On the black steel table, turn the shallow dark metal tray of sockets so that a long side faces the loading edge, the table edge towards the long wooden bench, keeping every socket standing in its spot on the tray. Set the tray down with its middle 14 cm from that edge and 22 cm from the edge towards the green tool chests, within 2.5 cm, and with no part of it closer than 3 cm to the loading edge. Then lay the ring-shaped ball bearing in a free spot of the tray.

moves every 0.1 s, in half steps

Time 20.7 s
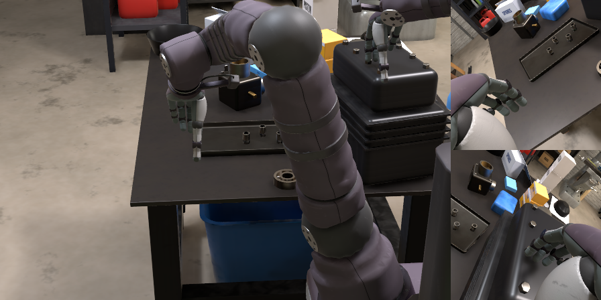C527 R581649633500600500495500600114t515476637i521609641m504609641r487610636l472611618e647583537 L483673593500600500505500400114t515524637i521391641m504391641r487390636l472389618e521585491

R502498498 L502498498t500499500i500501500m500501500r500501500l500501500
L504500502t500489502i500512500m500512500r500512500l501510503
L505502511t500488502l501511502
L509510529t500484501i500511500m500512500r500512500l500515501
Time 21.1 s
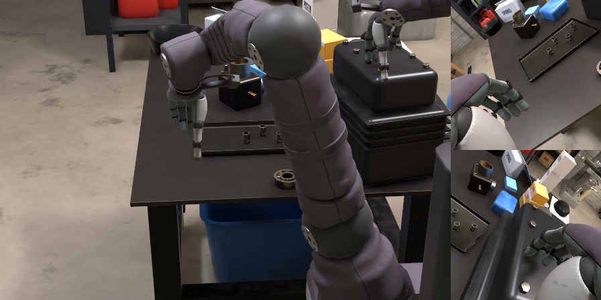C527 R581649633500600500495500600114t515476637i521609641m504609641r487610636l472611618e647583537 L484673594500600500505500400096t515513639i521402641m504402640r487401636l473400621e521585492

L511516548500500498500t500486500i500512500m500512500r500512500l500512500
L516526572t500488500i500512500m500512500r500512500l500512500
L522534591t500488500i500512500m500512500r500512500l500512500
L526540608500500496500t500493500i500512500m500512500r500512500l500510500
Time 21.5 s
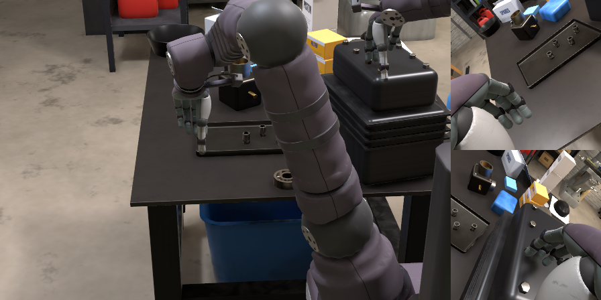C527 R581649633500600500495500600114t515476637i521609641m504609641r487610636l472611618e647583537 L486678606501600499504499400065t515497639i521417641m504417641r488416636l473417621e517584501

L529542616t500497500i500505500m500505500r500505500l500505500
L529544618502500496500t500499500i500505500m500505500r500505500l500502500
L529544620502500496500r500502500
L529544620t500498500
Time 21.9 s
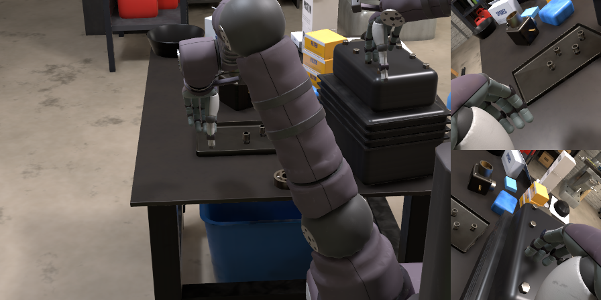C527 R581649633500600500495500600114t515476637i521609641m504609641r487610636l472611618e647583537 L490685626504600499504499400057t515495640i521423641m504423641r488422636l473420621e511587519

L529544620502500496500i500502500
L529546620t500491500i500506499m500503499
L527548618502500496500t500497500i500502500m500501500
L527554614t500501500i500498500m500499500
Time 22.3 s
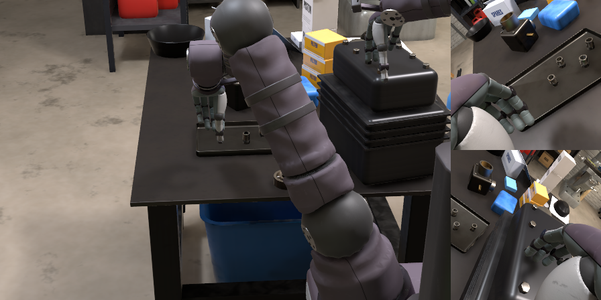C527 R581649633500600500495500600114t515476637i521609641m504609641r487610636l472611618e647583537 L495693646506600500504499400048t515489640i521427640m504425640r488422636l473420621e507594538

L526560608502500498500
L524564593m500499500
L517562576
L512552554
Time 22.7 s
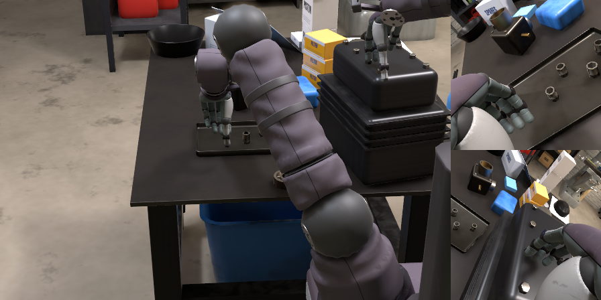C527 R581649633500600500495500600114t515476637i521609641m504609641r487610636l472611618e647583537 L498704662507600500504499400054t515492640i521423641m504423640r488422636l473420621e507603555

L508538535
L506524519
hold
hold
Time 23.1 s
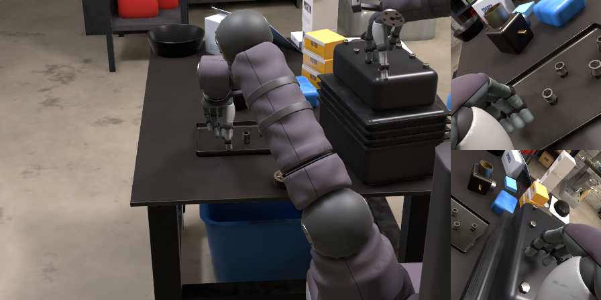C527 R581649633500600500495500600114t515476637i521609641m504609641r487610636l472611618e647583537 L499709665507600500504500400054t515492640i521423641m504423640r488422636l473420621e508607560

hold
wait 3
L500494496
L502494496
hold
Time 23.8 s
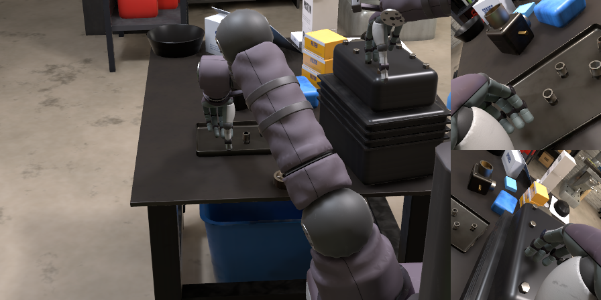C527 R581649633500600500495500600114t515476637i521609641m504609641r487610636l472611618e647583537 L499708665507600500504500400054t515492640i521423641m504423640r488422636l473420621e508606560

hold
hold
Lt500493500i500507500m500507500r500507500l500507500
L500502498t500488500i500512500m500512500r500512500l500512500
L500508500i500512500m500512500r500512500l500512500
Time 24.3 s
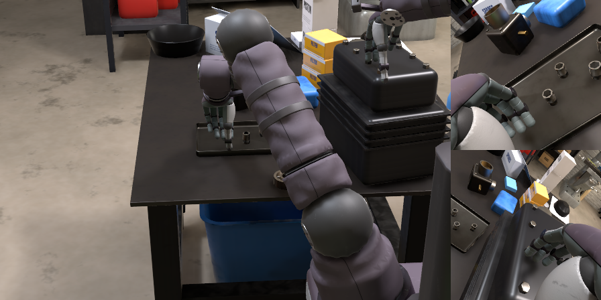C527 R581649633500600500495500600114t515476637i521609641m504609641r487610636l472611618e647583537 L499708665507600500504500400037t515484640i521432641m504432641r488431636l473429621e508606560

L500512500500498500500i500505500m500505500r500505500l500505500
L500512500i500503500m500503500r500503500l500502500
L502512500t500502500i500503500m500502500r500501500l500501500
L502512500t501492498i500508498m500505499
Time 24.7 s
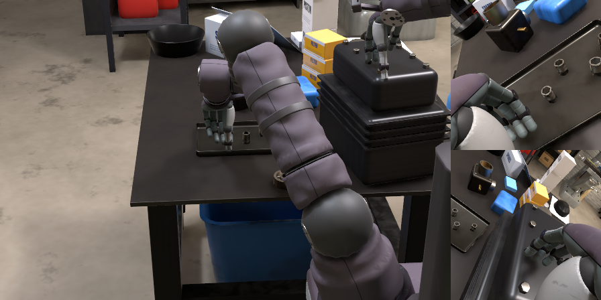C527 R581649633500600500495500600114t515476637i521609641m504609641r487610636l472611618e647583537 L499711665507600500505500400029t515481640i521438641m504437640r488436636l473433621e509607561

L502514500t500495499i500503499m500501499
L500512498t500499500i500497500m500499500
L500512498i500495501
L500512498
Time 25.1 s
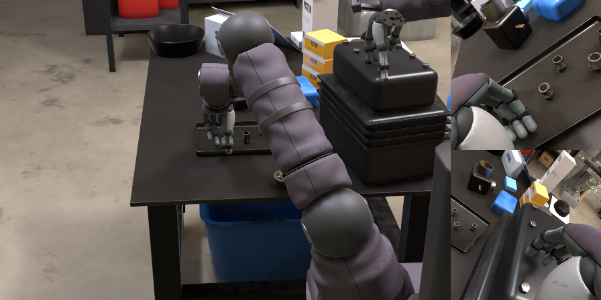C527 R581649633500600500495500600114t515476637i521609641m504609641r487610636l472611618e647583537 L499713665507600500505500400026t515479639i521437640m504437640r488436636l473433621e509608562

L502512498
L502512498
L502510498
L500510498
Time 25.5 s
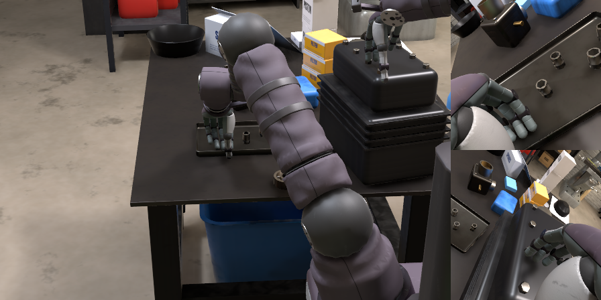C527 R581649633500600500495500600114t515476637i521609641m504609641r487610636l472611618e647583537 L499715666507600500505500400027t515479639i521437640m504437640r488436636l473433621e509609563

L502510498
L502512496m500499501
L502498496
L500496496i500499501m500497502
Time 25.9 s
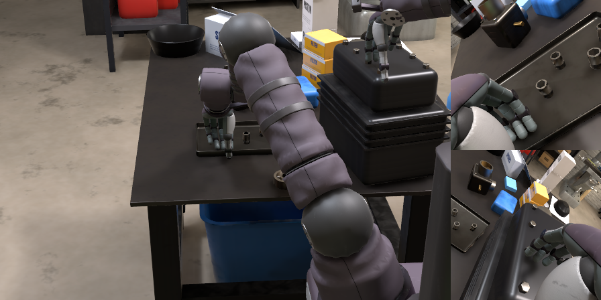C527 R582649633500600500495500600114t515476637i521609641m504609641r487610636l472611618e647583537 L499716666507600501505501400026t515479639i521437640m504438640r488436636l473433621e509609564

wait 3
Lm499497502
hold
L502498498
Lt500496500i500506500m500505500r500505500l500505500
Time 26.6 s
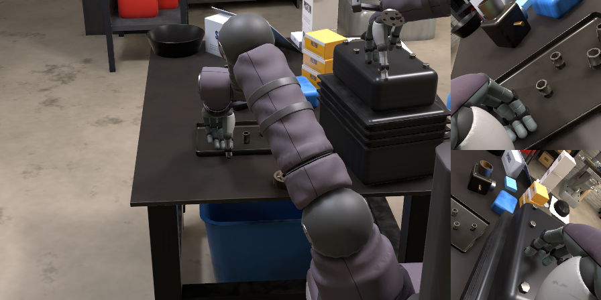C527 R582649633500600500495500600114t515476637i521609641m504609641r487610636l472611618e647583537 L499715665507600501505500400027t515479639i521437641m503437641r488436636l473434621e509609563

hold
Li500506500m500506500r500505500l500505500
Lt500497501i500506500m500505500r500505500l500505500
Lt500497500i500506500m500505500r500505500l500505500
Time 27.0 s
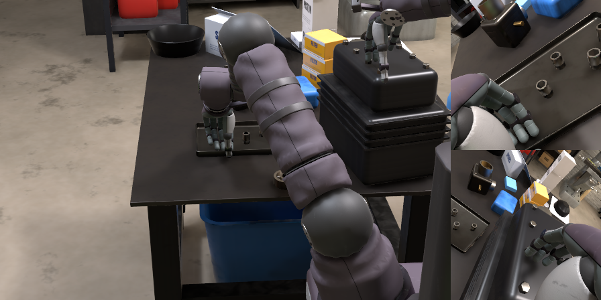C527 R581649633500600500495500600114t515476637i521609641m504609641r487610636l472611618e647583537 L499715665507600500505500400015t515474640i521445641m504444641r488443636l473441621e509609563

Lt500496500i500506500m500505500r500505500l500505500
Lt500495500i500506500m500505500r500505500l500505500
Li500506500m500505500r500505500l500505500
Lt499500500m500505500r500505500l500505500
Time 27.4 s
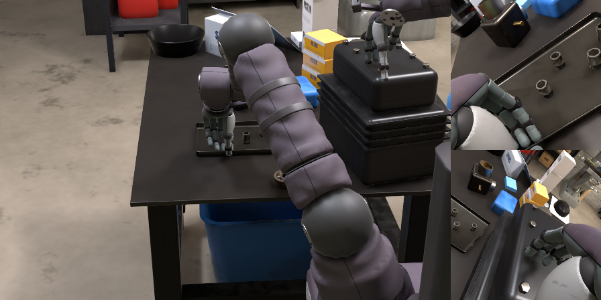C527 R581649633500600500495500600114t515476637i521609641m504609641r487610636l472611618e647583537 L499715665507600500505500400004t516471640i521453641m504451640r487450636l473447621e509609563

Lt500494498i500503498m500501499r500508500l500507500
Lt502479493i499510495m501504498
Lt504465485i498517490m501507495
Lt504461482i497520489m501509495r502507496
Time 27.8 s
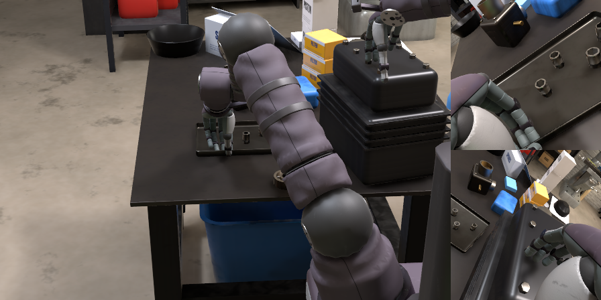C527 R581649633500600500495500600114t515476637i521609641m504609641r487610636l472611618e647583537 L499716665507600500505500400000t515466639i516454640m504453639r487454637l473453621e509609563

Lt504463482i499520488r502509495
Li502521488l500501500
hold
hold
hold
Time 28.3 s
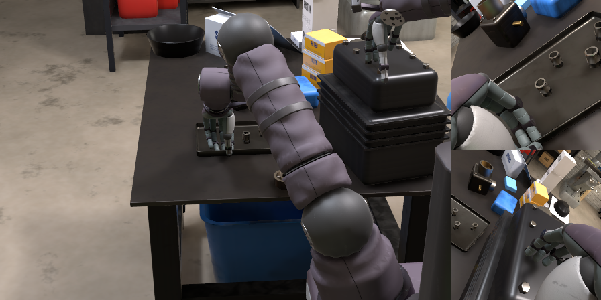C527 R581649633500600500495500600114t515476637i521609641m504609641r487610636l472611618e647583537 L499716665507600500505500400000t516466639i521455640m505454639r487455637l473454621e509609563

L500494496500496500500
L501492494500494498500
L501490488500488500500
L500490482500482500500i496520489r502509495
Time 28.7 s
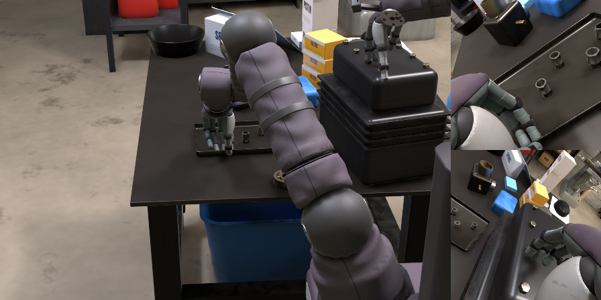C527 R581649633500600500495500600114t515476637i521609641m504609641r487610636l472611618e647583537 L499715664507600501509500400000t516466639i522455640m505454639r487454637l473454621e510608563

L501492476498476500500
L501492472500470500500
L501496470500464500500
L502494468500460500500
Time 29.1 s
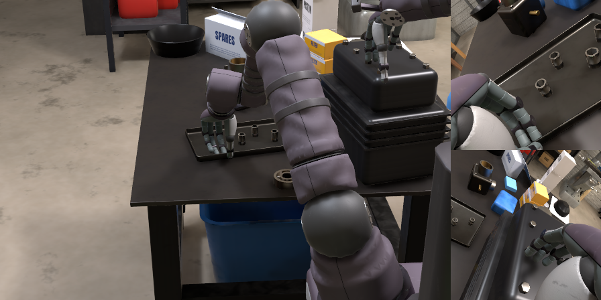C527 R581649633500600500495500600114t515476637i521609641m504609641r487610636l472611618e647583537 L499715660508600502525500403000t516466639i522455640m505454639r486455637l473454621e521604564

L500492468500456502500
L499492470500456502500r503510495
L501494472500456502500
L503494474500456502500
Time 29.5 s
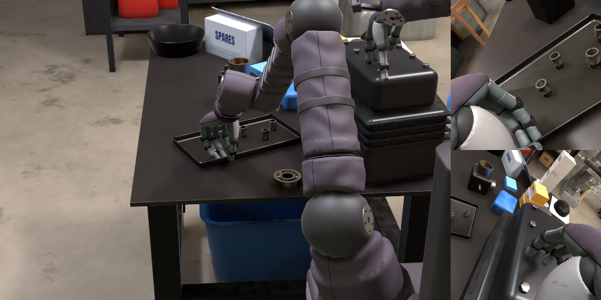C527 R582649633500600500495500600114t515476637i521609641m504609641r487610636l472611618e647583537 L499715656507600503548500412000t516466639i522455640m505454639r487455637l473454621e539602566

L503496474500456502500
L504494478500456502500
L504496480500456500500
L504496482500456500500
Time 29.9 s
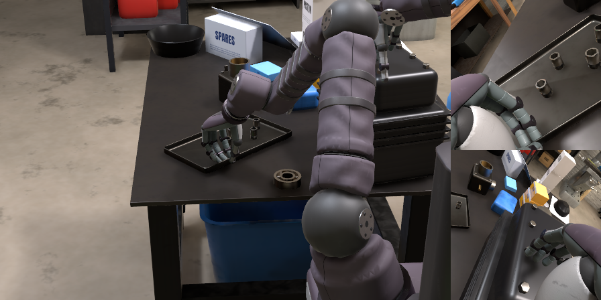C527 R582649633500600500495500600114t515476637i521609641m504609641r487610636l472611618e647583537 L500714652506600505568500426000t516466639i522455640m505454639r487455637l473454621e555604568

L504496484500456500500
L503496488500456502500t502464482m500507496r503511494
L503496490500456502500
L503496492498456502500
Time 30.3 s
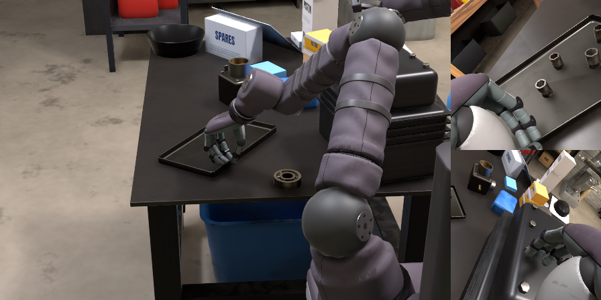C527 R582649633500600500495500600114t515476637i521609641m504609641r487610636l472611618e647583537 L500714651504600507584500445000t516466639i522455640m505454639r487455637l473454621e568610570

L501496494498458500500
L500496496500458500500
L500498498500456500500
L498498500500456502500
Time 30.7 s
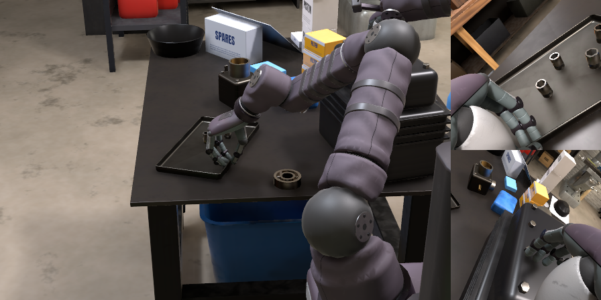C527 R582649633500600500495500600114t515476637i521609641m504609641r487610636l472611618e647583537 L500714650503600507594500467000t516466639i522455640m505454639r487455637l473454621e575616573

L498498504500456502500
L495496506500456502500
L493496505498458500500
L493498505498462500500t502464483r503512493
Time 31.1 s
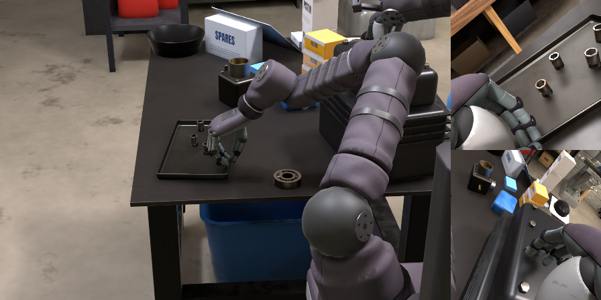C527 R582649633500600500495500600114t515476637i521609641m504609641r487610636l472611618e647583537 L499714651501600507600500491000t516466639i522455640m505454639r487455637l473454621e579624576

L493500505500468500500
L495502506500474500500
L496502504500480500500
L496500502500486500500
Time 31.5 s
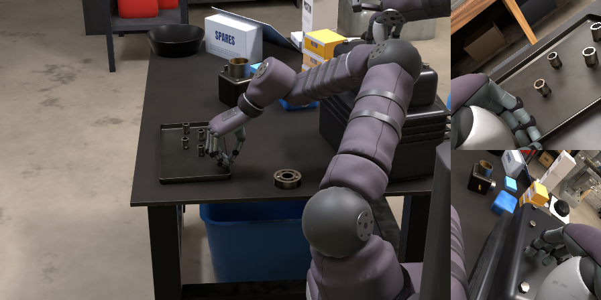C527 R582649633500600500495500600114t515476637i521609641m504609641r487610636l472611618e647583537 L498715653500600507600500505000t516466639i522455640m505454639r486456636l473454621e579628579

hold
hold
hold
L500498498t501472489i497516492m500505498r503508495
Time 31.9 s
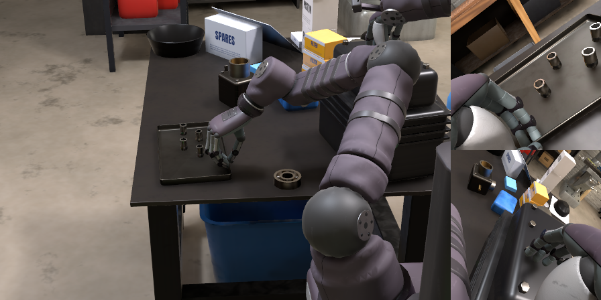C527 R582649633500600500495500600114t515476637i521609641m504609641r487610636l472611618e647583537 L498715653499600507600500507000t516466639i522455640m505454639r486456636l473454621e578629580

Lt500490497i499505497m500502499r501503499
Lt500501500i498499500m500499500r500499500l500499500
Lt499502499i496496500m500496500r499496501l500496500
Lt500504499i500495500m500494500r499495500l500494500
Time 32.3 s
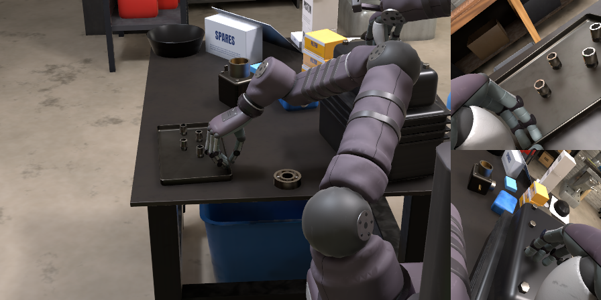C527 R582649633500600500495500600114t515476637i521609641m504609641r487610636l472611618e647583537 L498715653499600507600500507002t516470639i523452640m505452638r486454637l473452621e578629580

L500496498t499508500i500487500m500489501r500488500l499486501
Lt499506500i499490500r501488500l499490500
Lt499502500i498494500m500494501r501493500l500494500
Lt500499500r502496499l501496499e488488499
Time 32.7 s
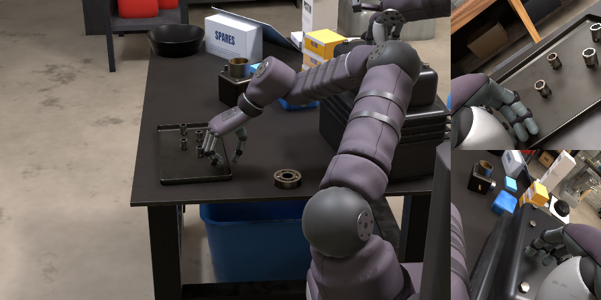C527 R582649633500600500495500600114t515476637i521609641m504609641r487610636l472611618e647583537 L498715653499600507600500507018t515475639i522442640m505442640r486442636l472441621e578629580

Lt500499501e476476497
Lr501499500l500498500e468466494
Le464464494
L500496498t500507500i500492500m499492501r500493500l500492500e465466492
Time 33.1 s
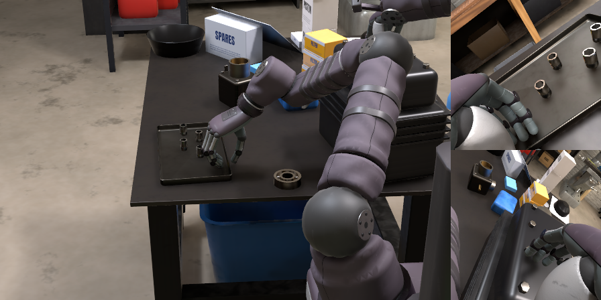C527 R582649633500600500495500600114t515476637i521609641m504609641r487610636l472611618e647583537 L498715653499600507600500507018t515475640i521442640m505442640r488441636l472438621e574624579

L500488498t500519500i500480501m500482501r500481500l500481500e473472493
L500478498500502500500t500529500i499472501m500475501r500474500l500476501
L502464498500508500500t500527500i499474500m500474500r500479501l500480500
L504454496498516500500i500484499m500482499r500484500l500487499
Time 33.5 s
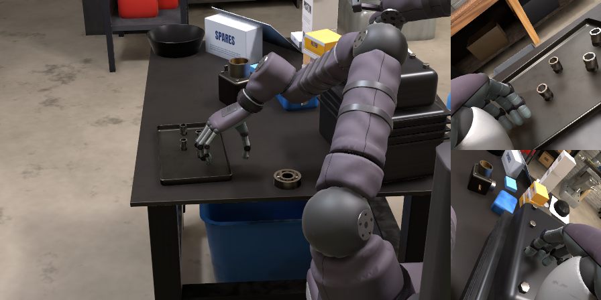C527 R582649633500600500495500600114t515476637i521609641m504609641r487610636l472611618e647583537 L498711653500600507600500505079t515506640i521411641m504412641r487413637l473412621e571619577

L509446493498526500500r500491499l500490499
L515444490498534502500m500497500
L526450483498540502500
L537458478498542502500r500499500
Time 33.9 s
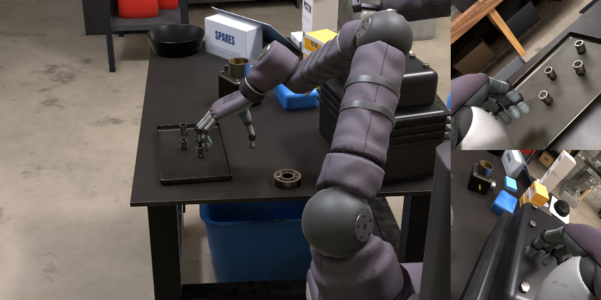C527 R582649633500600500495500600114t515476637i521609641m504609641r487610636l472611618e647583537 L501703651500600505599501486088t515509640i521407640m504406641r487406636l472404621e571612571

L546472471498544502500
L550482467498544502500
L554492466498544500500
L554496466498544500500
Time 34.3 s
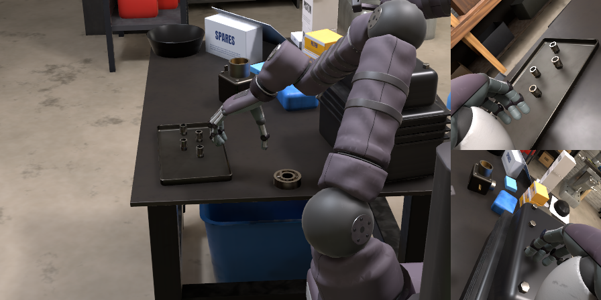C527 R582649633500600500495500600114t515476637i521609641m504609641r487610636l472611618e647583537 L509700646501600504592501461088t515509640i521407640m504406641r487406636l472404621e574604561

L554500466498544502500
L554500466498544502500
L554502466498544502500
L554502466496544500500
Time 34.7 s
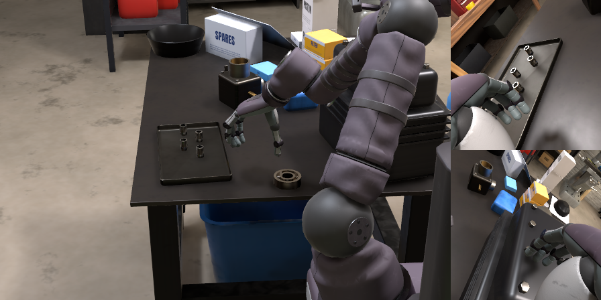C527 R582649633500600500495500600114t515476637i521609641m504609641r487610636l472611618e647583537 L518701641500600503579501439088t515509640i521407640m504406641r487406636l472404621e576599553

L554506466496544502500
L554510466498544502500
L552516468498542502500
L550520469498540500500
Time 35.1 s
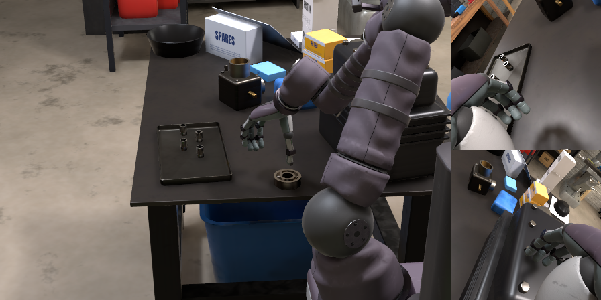C527 R582649633500600500495500600114t515476637i521609641m504609641r487610636l472611618e647583537 L527703635500600501562501422088t515509640i521407640m504406641r487406636l472404621e577595546

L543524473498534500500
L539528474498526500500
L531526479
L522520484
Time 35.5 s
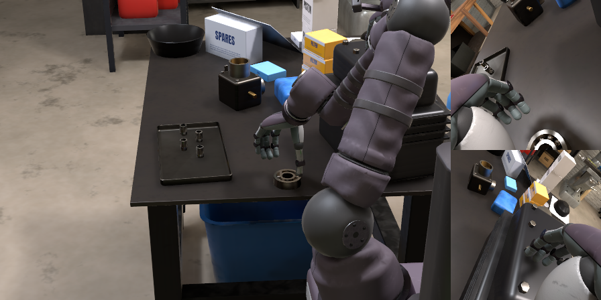C527 R582649633500600500495500600114t515476637i521609641m504609641r487610636l472611618e647583537 L533707632500600500550500414088t515509640i521407640m504407641r487406636l472404621e578595544

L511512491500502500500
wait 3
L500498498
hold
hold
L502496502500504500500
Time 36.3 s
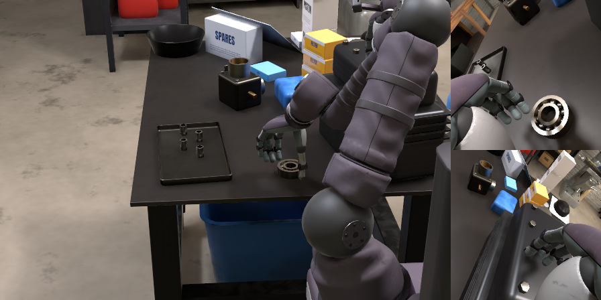C527 R582649633500600500495500600114t515476637i521609641m504609641r487610636l472611618e647583537 L534708631500600500550500413088t515509640i521407640m504407641r487406636l472404621e580595544

L503496506500508500500
L504494515500516498500
L505492523500524498500
L508494533500534498500
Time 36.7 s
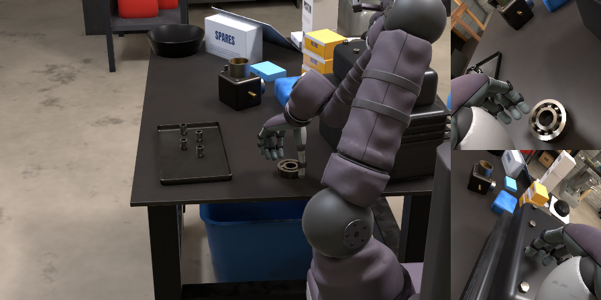C527 R582649633500600500495500600114t515476637i521609641m504609641r487610636l472611618e647583537 L535708633500600499543499410088t515509640i521407640m504407641r487406636l472404621e576594545

L510496539500538500500
L510498537502538500500
L508500533502532500500
L507502527502524498500
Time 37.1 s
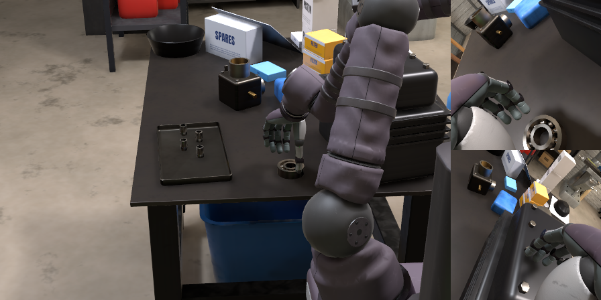C527 R582649633500600500495500600114t515476637i521609641m504609641r487610636l472611618e647583537 L536708640500600499524500403088t515509640i521407640m504406641r487406636l472404621e566592548

L506504521
hold
L504500504500502500500
hold
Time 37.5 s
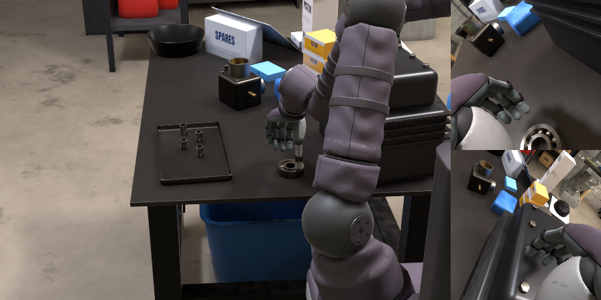C527 R582649633500600500495500600114t515476637i521609641m504609641r487610636l472611618e647583537 L537708642501600500518500402088t515509640i521407640m504406641r487406636l472404621e562592550

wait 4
L498500498
hold
hold
hold
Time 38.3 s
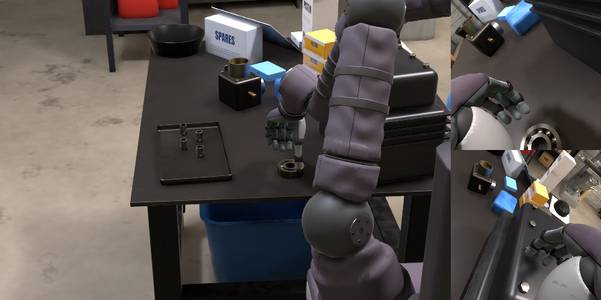C527 R582649633500600500495500600114t515476637i521609641m504609641r487610636l472611618e647583537 L537709642500600500518500402088t515509640i521407640m504407641r487406636l472404621e562592550

hold
L502500498
L504504500
L504508500
L504512500
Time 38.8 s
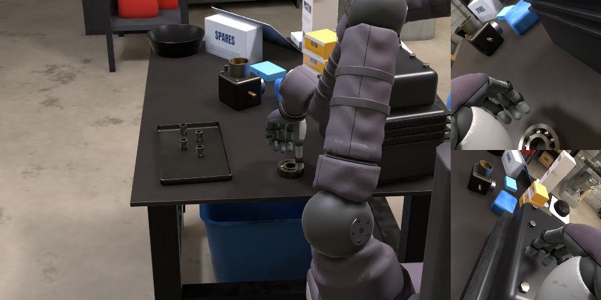C527 R582649633500600500495500600114t515476637i521609641m504609641r487610636l472611618e647583537 L537710643500600500518500402088t515509640i521407640m504406641r487406636l472404621e562593551

L504512500
L504514500i500502500m500501500r500501500l500501500
L504514500t500489500i500512500m500512500r500512500l500512500
L502514498i500513500
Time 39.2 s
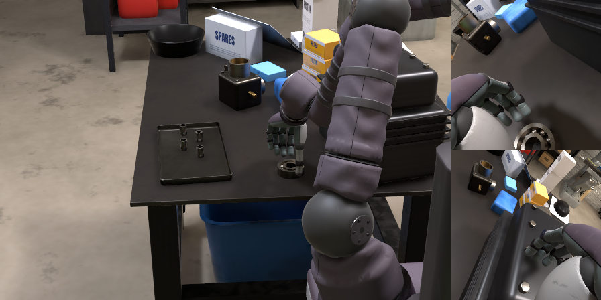C527 R582649633500600500495500600114t515476637i521609641m504609641r487610636l472611618e647583537 L538712643500600500518500402075t515504640i521414640m504413641r487413636l472411621e564595553

L502512498t500490500i500512500m500512500r500512500l500511500
L500512498t500490500i500511500m500512500r500511500l500511500
L500512498t500491500i500505500m500505500r500505500l500505500
L500514498t500492500i500505500m500500499r500505500l500505500
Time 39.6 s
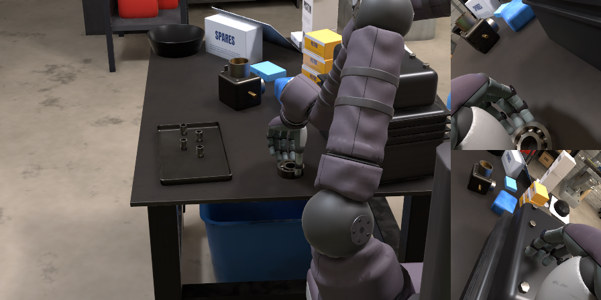C527 R582649633500600500495500600114t515476637i521609641m504609641r487610636l472611618e647583537 L538714643500600500518500402057t516495640i521425641m504422641r487424636l473422621e566596554

L500512498t500494500m500503499r500504500l500504500
Lt501479498i499513497m500509498
Lt502463493i499521494m500514496l500502500
Lt502460492i499521494m500514496r501505499
Lt502460491i498524494m501518496r501506499l500503500
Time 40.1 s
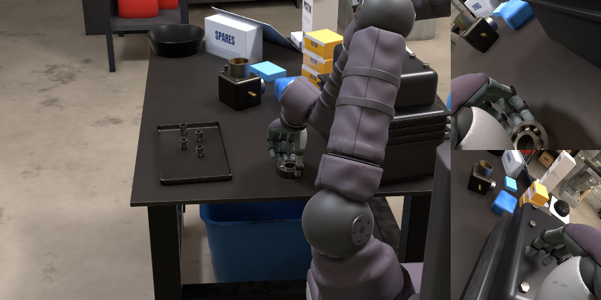C527 R582649633500600500495500600114t515476637i521609641m504609641r487610636l472611618e647583537 L538715643500600500518500402053t516492640i522426640m504423640r487427636l473426621e567597555

Lt501462491i498523493m501517496l500504500
Lt500465492i498522494l500504500
Lt500468494i499519495m501514497r500504499
L500498498t499474496i499516497m501512498r500503499
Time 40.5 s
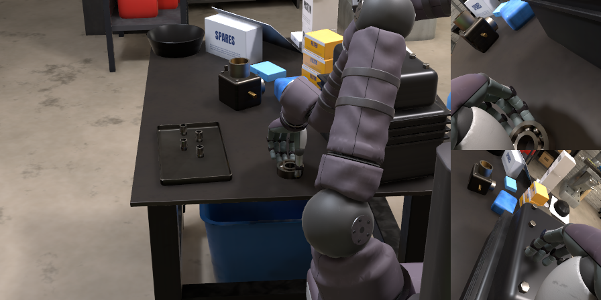C527 R582649633500600500495500600114t515476637i521609641m504609641r487610636l472611618e647583537 L538715643500600500518500402053t516493640i521427641m504423641r487428636l473430621e567597555

L500488498t499477497i499514497
L498472498t498479497i499513497m500511498
L492444499t498481497i499512497
L478422499502498500500t498483498i499511498m500510498r501502500
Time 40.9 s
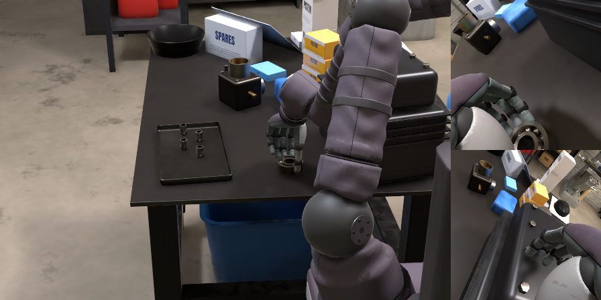C527 R582649633500600500495500600114t515476637i521609641m504609641r487610636l472611618e647583537 L537710643500600500518500402053t516493640i521427641m503423641r487428636l473430621e564595553

L452426501502488500500t498484498i499510498
L425442502500478500500t498485498
L407466503500466500500t498486499i499509498m501509498
L399484505500460500500t498487499
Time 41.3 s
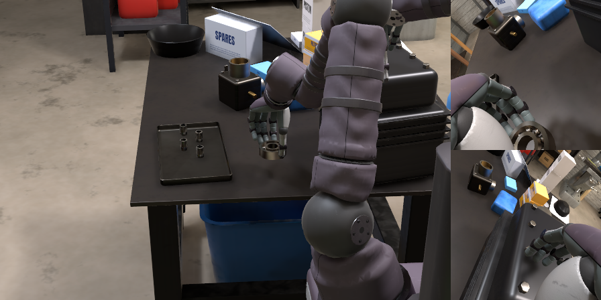C527 R582649633500600500495500600114t515476637i521609641m504609641r487610636l472611618e647583537 L525702644501600500530500405054t515494640i521427641m504424641r487428636l473430621e556590548

L399494505500456502500t498487499i499508498
L399496505500454502500t499487498m500508498
L399496505500454502500e496520534
L397498504500454502500
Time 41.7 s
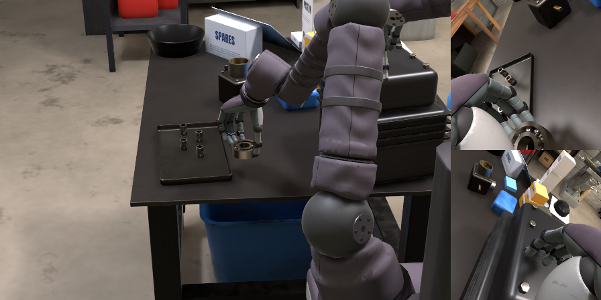C527 R582649633500600500495500600114t515476637i521609641m504609641r487610636l472611618e647583537 L508701645500600500554500416054t515494640i521427641m504424641r487428636l473430621e556593553

L397498504502456500500
L399498505502456500500t499485498i499508498m501509498
L399498503500456502500i499509498
L401502503500456502500
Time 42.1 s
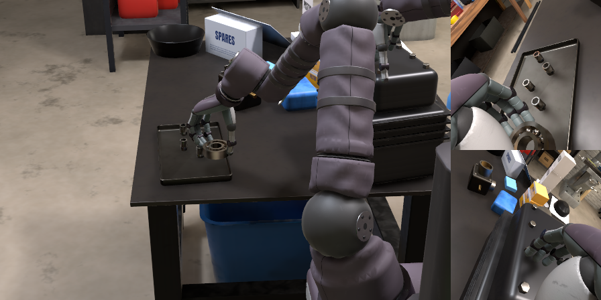C527 R582649633500600500495500600114t515476637i521609641m504609641r487610636l472611618e647583537 L491702646500600500573500432054t515494640i521427641m504424641r487428636l473430621e553597559

L407520503500462502500
L419540503500468500500
L443556502
L468558500
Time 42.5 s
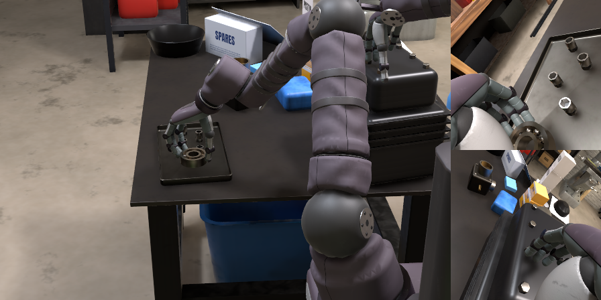C527 R581649633500600500495500600114t515476637i521609641m504609641r487610636l472611618e647583537 L479708646500600500584500445054t515494640i521427641m504424641r487428636l473430621e549603568

L488548499
L496534498502498502500
L500518498
L500508498
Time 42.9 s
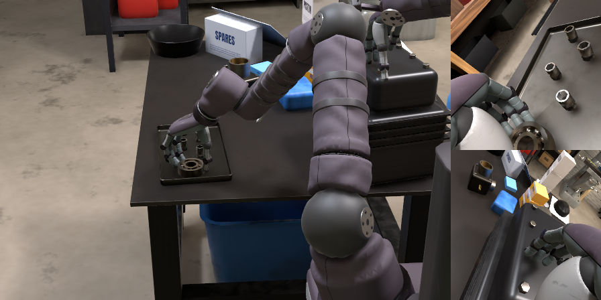C527 R582649633500600500495500600114t515476637i521609641m504609641r487610636l472611618e647583537 L478714646500600500584500446054t515494640i521427641m504424641r487428636l473430621e551608572

L502502498
hold
hold
L500498498
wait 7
Lt500486499i500508498m500508498r500502499
L502502498500500498500t500494499i500503499m500504499r500501500
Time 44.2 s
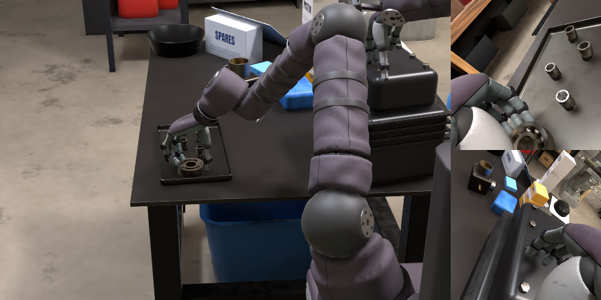C527 R582649633500600500495500600114t515476637i521609641m504609641r487610636l472611618e647583537 L478714646499600500584501446054t515494640i522427641m504424641r487428636l473430621e551608573

Lt500501500i500499500m500499500r500499500
Lt500503500i499497500m500497500r500497500l500497500
Lt499505500i500496500m500496500r500495500l500495500
L500498498t500511499i500486500m500488499r500484500l500485500
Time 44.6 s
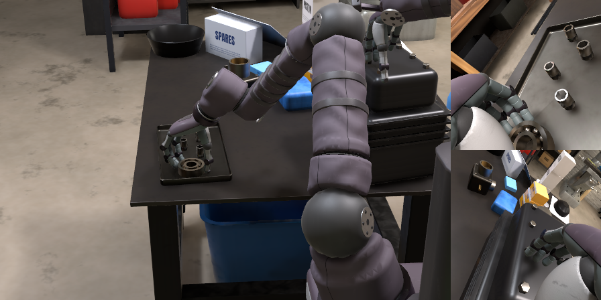C527 R582649633500600500495500600114t515476637i521609641m504609641r487610636l472611618e647583537 L478715646500600500584500446062t515499640i521423641m504419641r487424636l473426621e550608573

L500488498t500509499m500490499l500485500
L500476498500500502500t500505499m500494499l500486499
L502454498l500492500
L502430496t500499500l500495500
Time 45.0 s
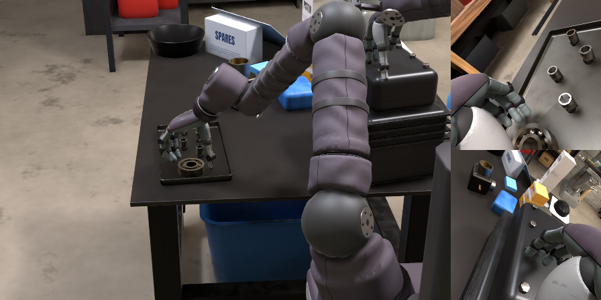C527 R582649633500600500495500600114t515476637i521609641m504609641r487610636l472611618e647583537 L478711646500600500584500446079t515506639i521411641m504411640r487411636l472409621e550607571

L501404488
L501386474
L501382452
L504390432500500498500
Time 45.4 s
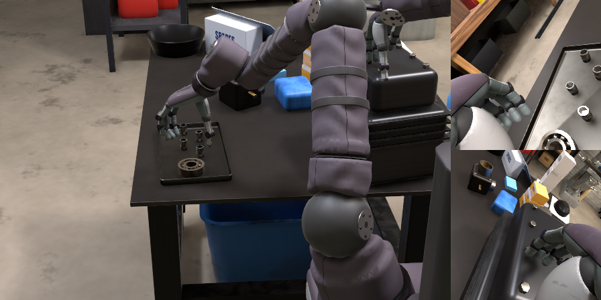C527 R582649633500600500495500600114t515476637i521609641m504609641r487610636l472611618e647583537 L478693642499600500584501446079t515505639i521411641m504411640r487411636l472408621e548597560

L505410424
L504428426
L505450442
L503466460
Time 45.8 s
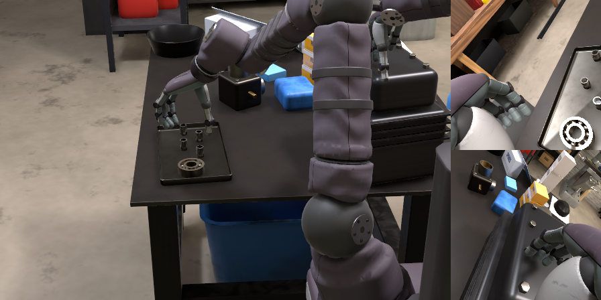C527 R582649632500600500495500600114t515476637i521609641m504609641r487610636l472611618e647583537 L478681631500600501584500446079t515505639i521411641m504411640r487411636l472408621e547588545

L502482478
hold
hold
hold
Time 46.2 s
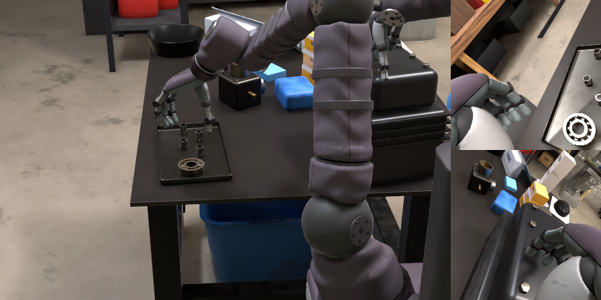C527 R582649633500600500495500600114t515476637i521609641m504609641r487610636l472611618e647583537 L478680629500600500584500446079t515505639i521411641m504411640r487411636l472408621e547587543

hold
hold
L500498498
hold
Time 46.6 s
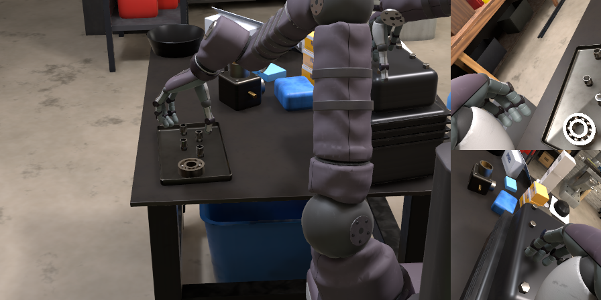C527 R582649633500600500495500600114t515476637i521609641m504609641r487610636l472611618e647583537 L478680629500600500584500446079t515505639i521411641m504411640r487411636l472408621e547587543

hold
hold
hold
hold
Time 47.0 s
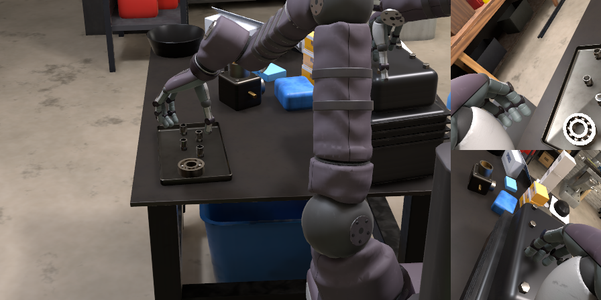C527 R582649633500600500495500600114t515476637i521609641m504609641r487610636l472611618e647583537 L478680629500600500584500446079t515505639i521411641m504411640r487411636l472408621e547587543

done
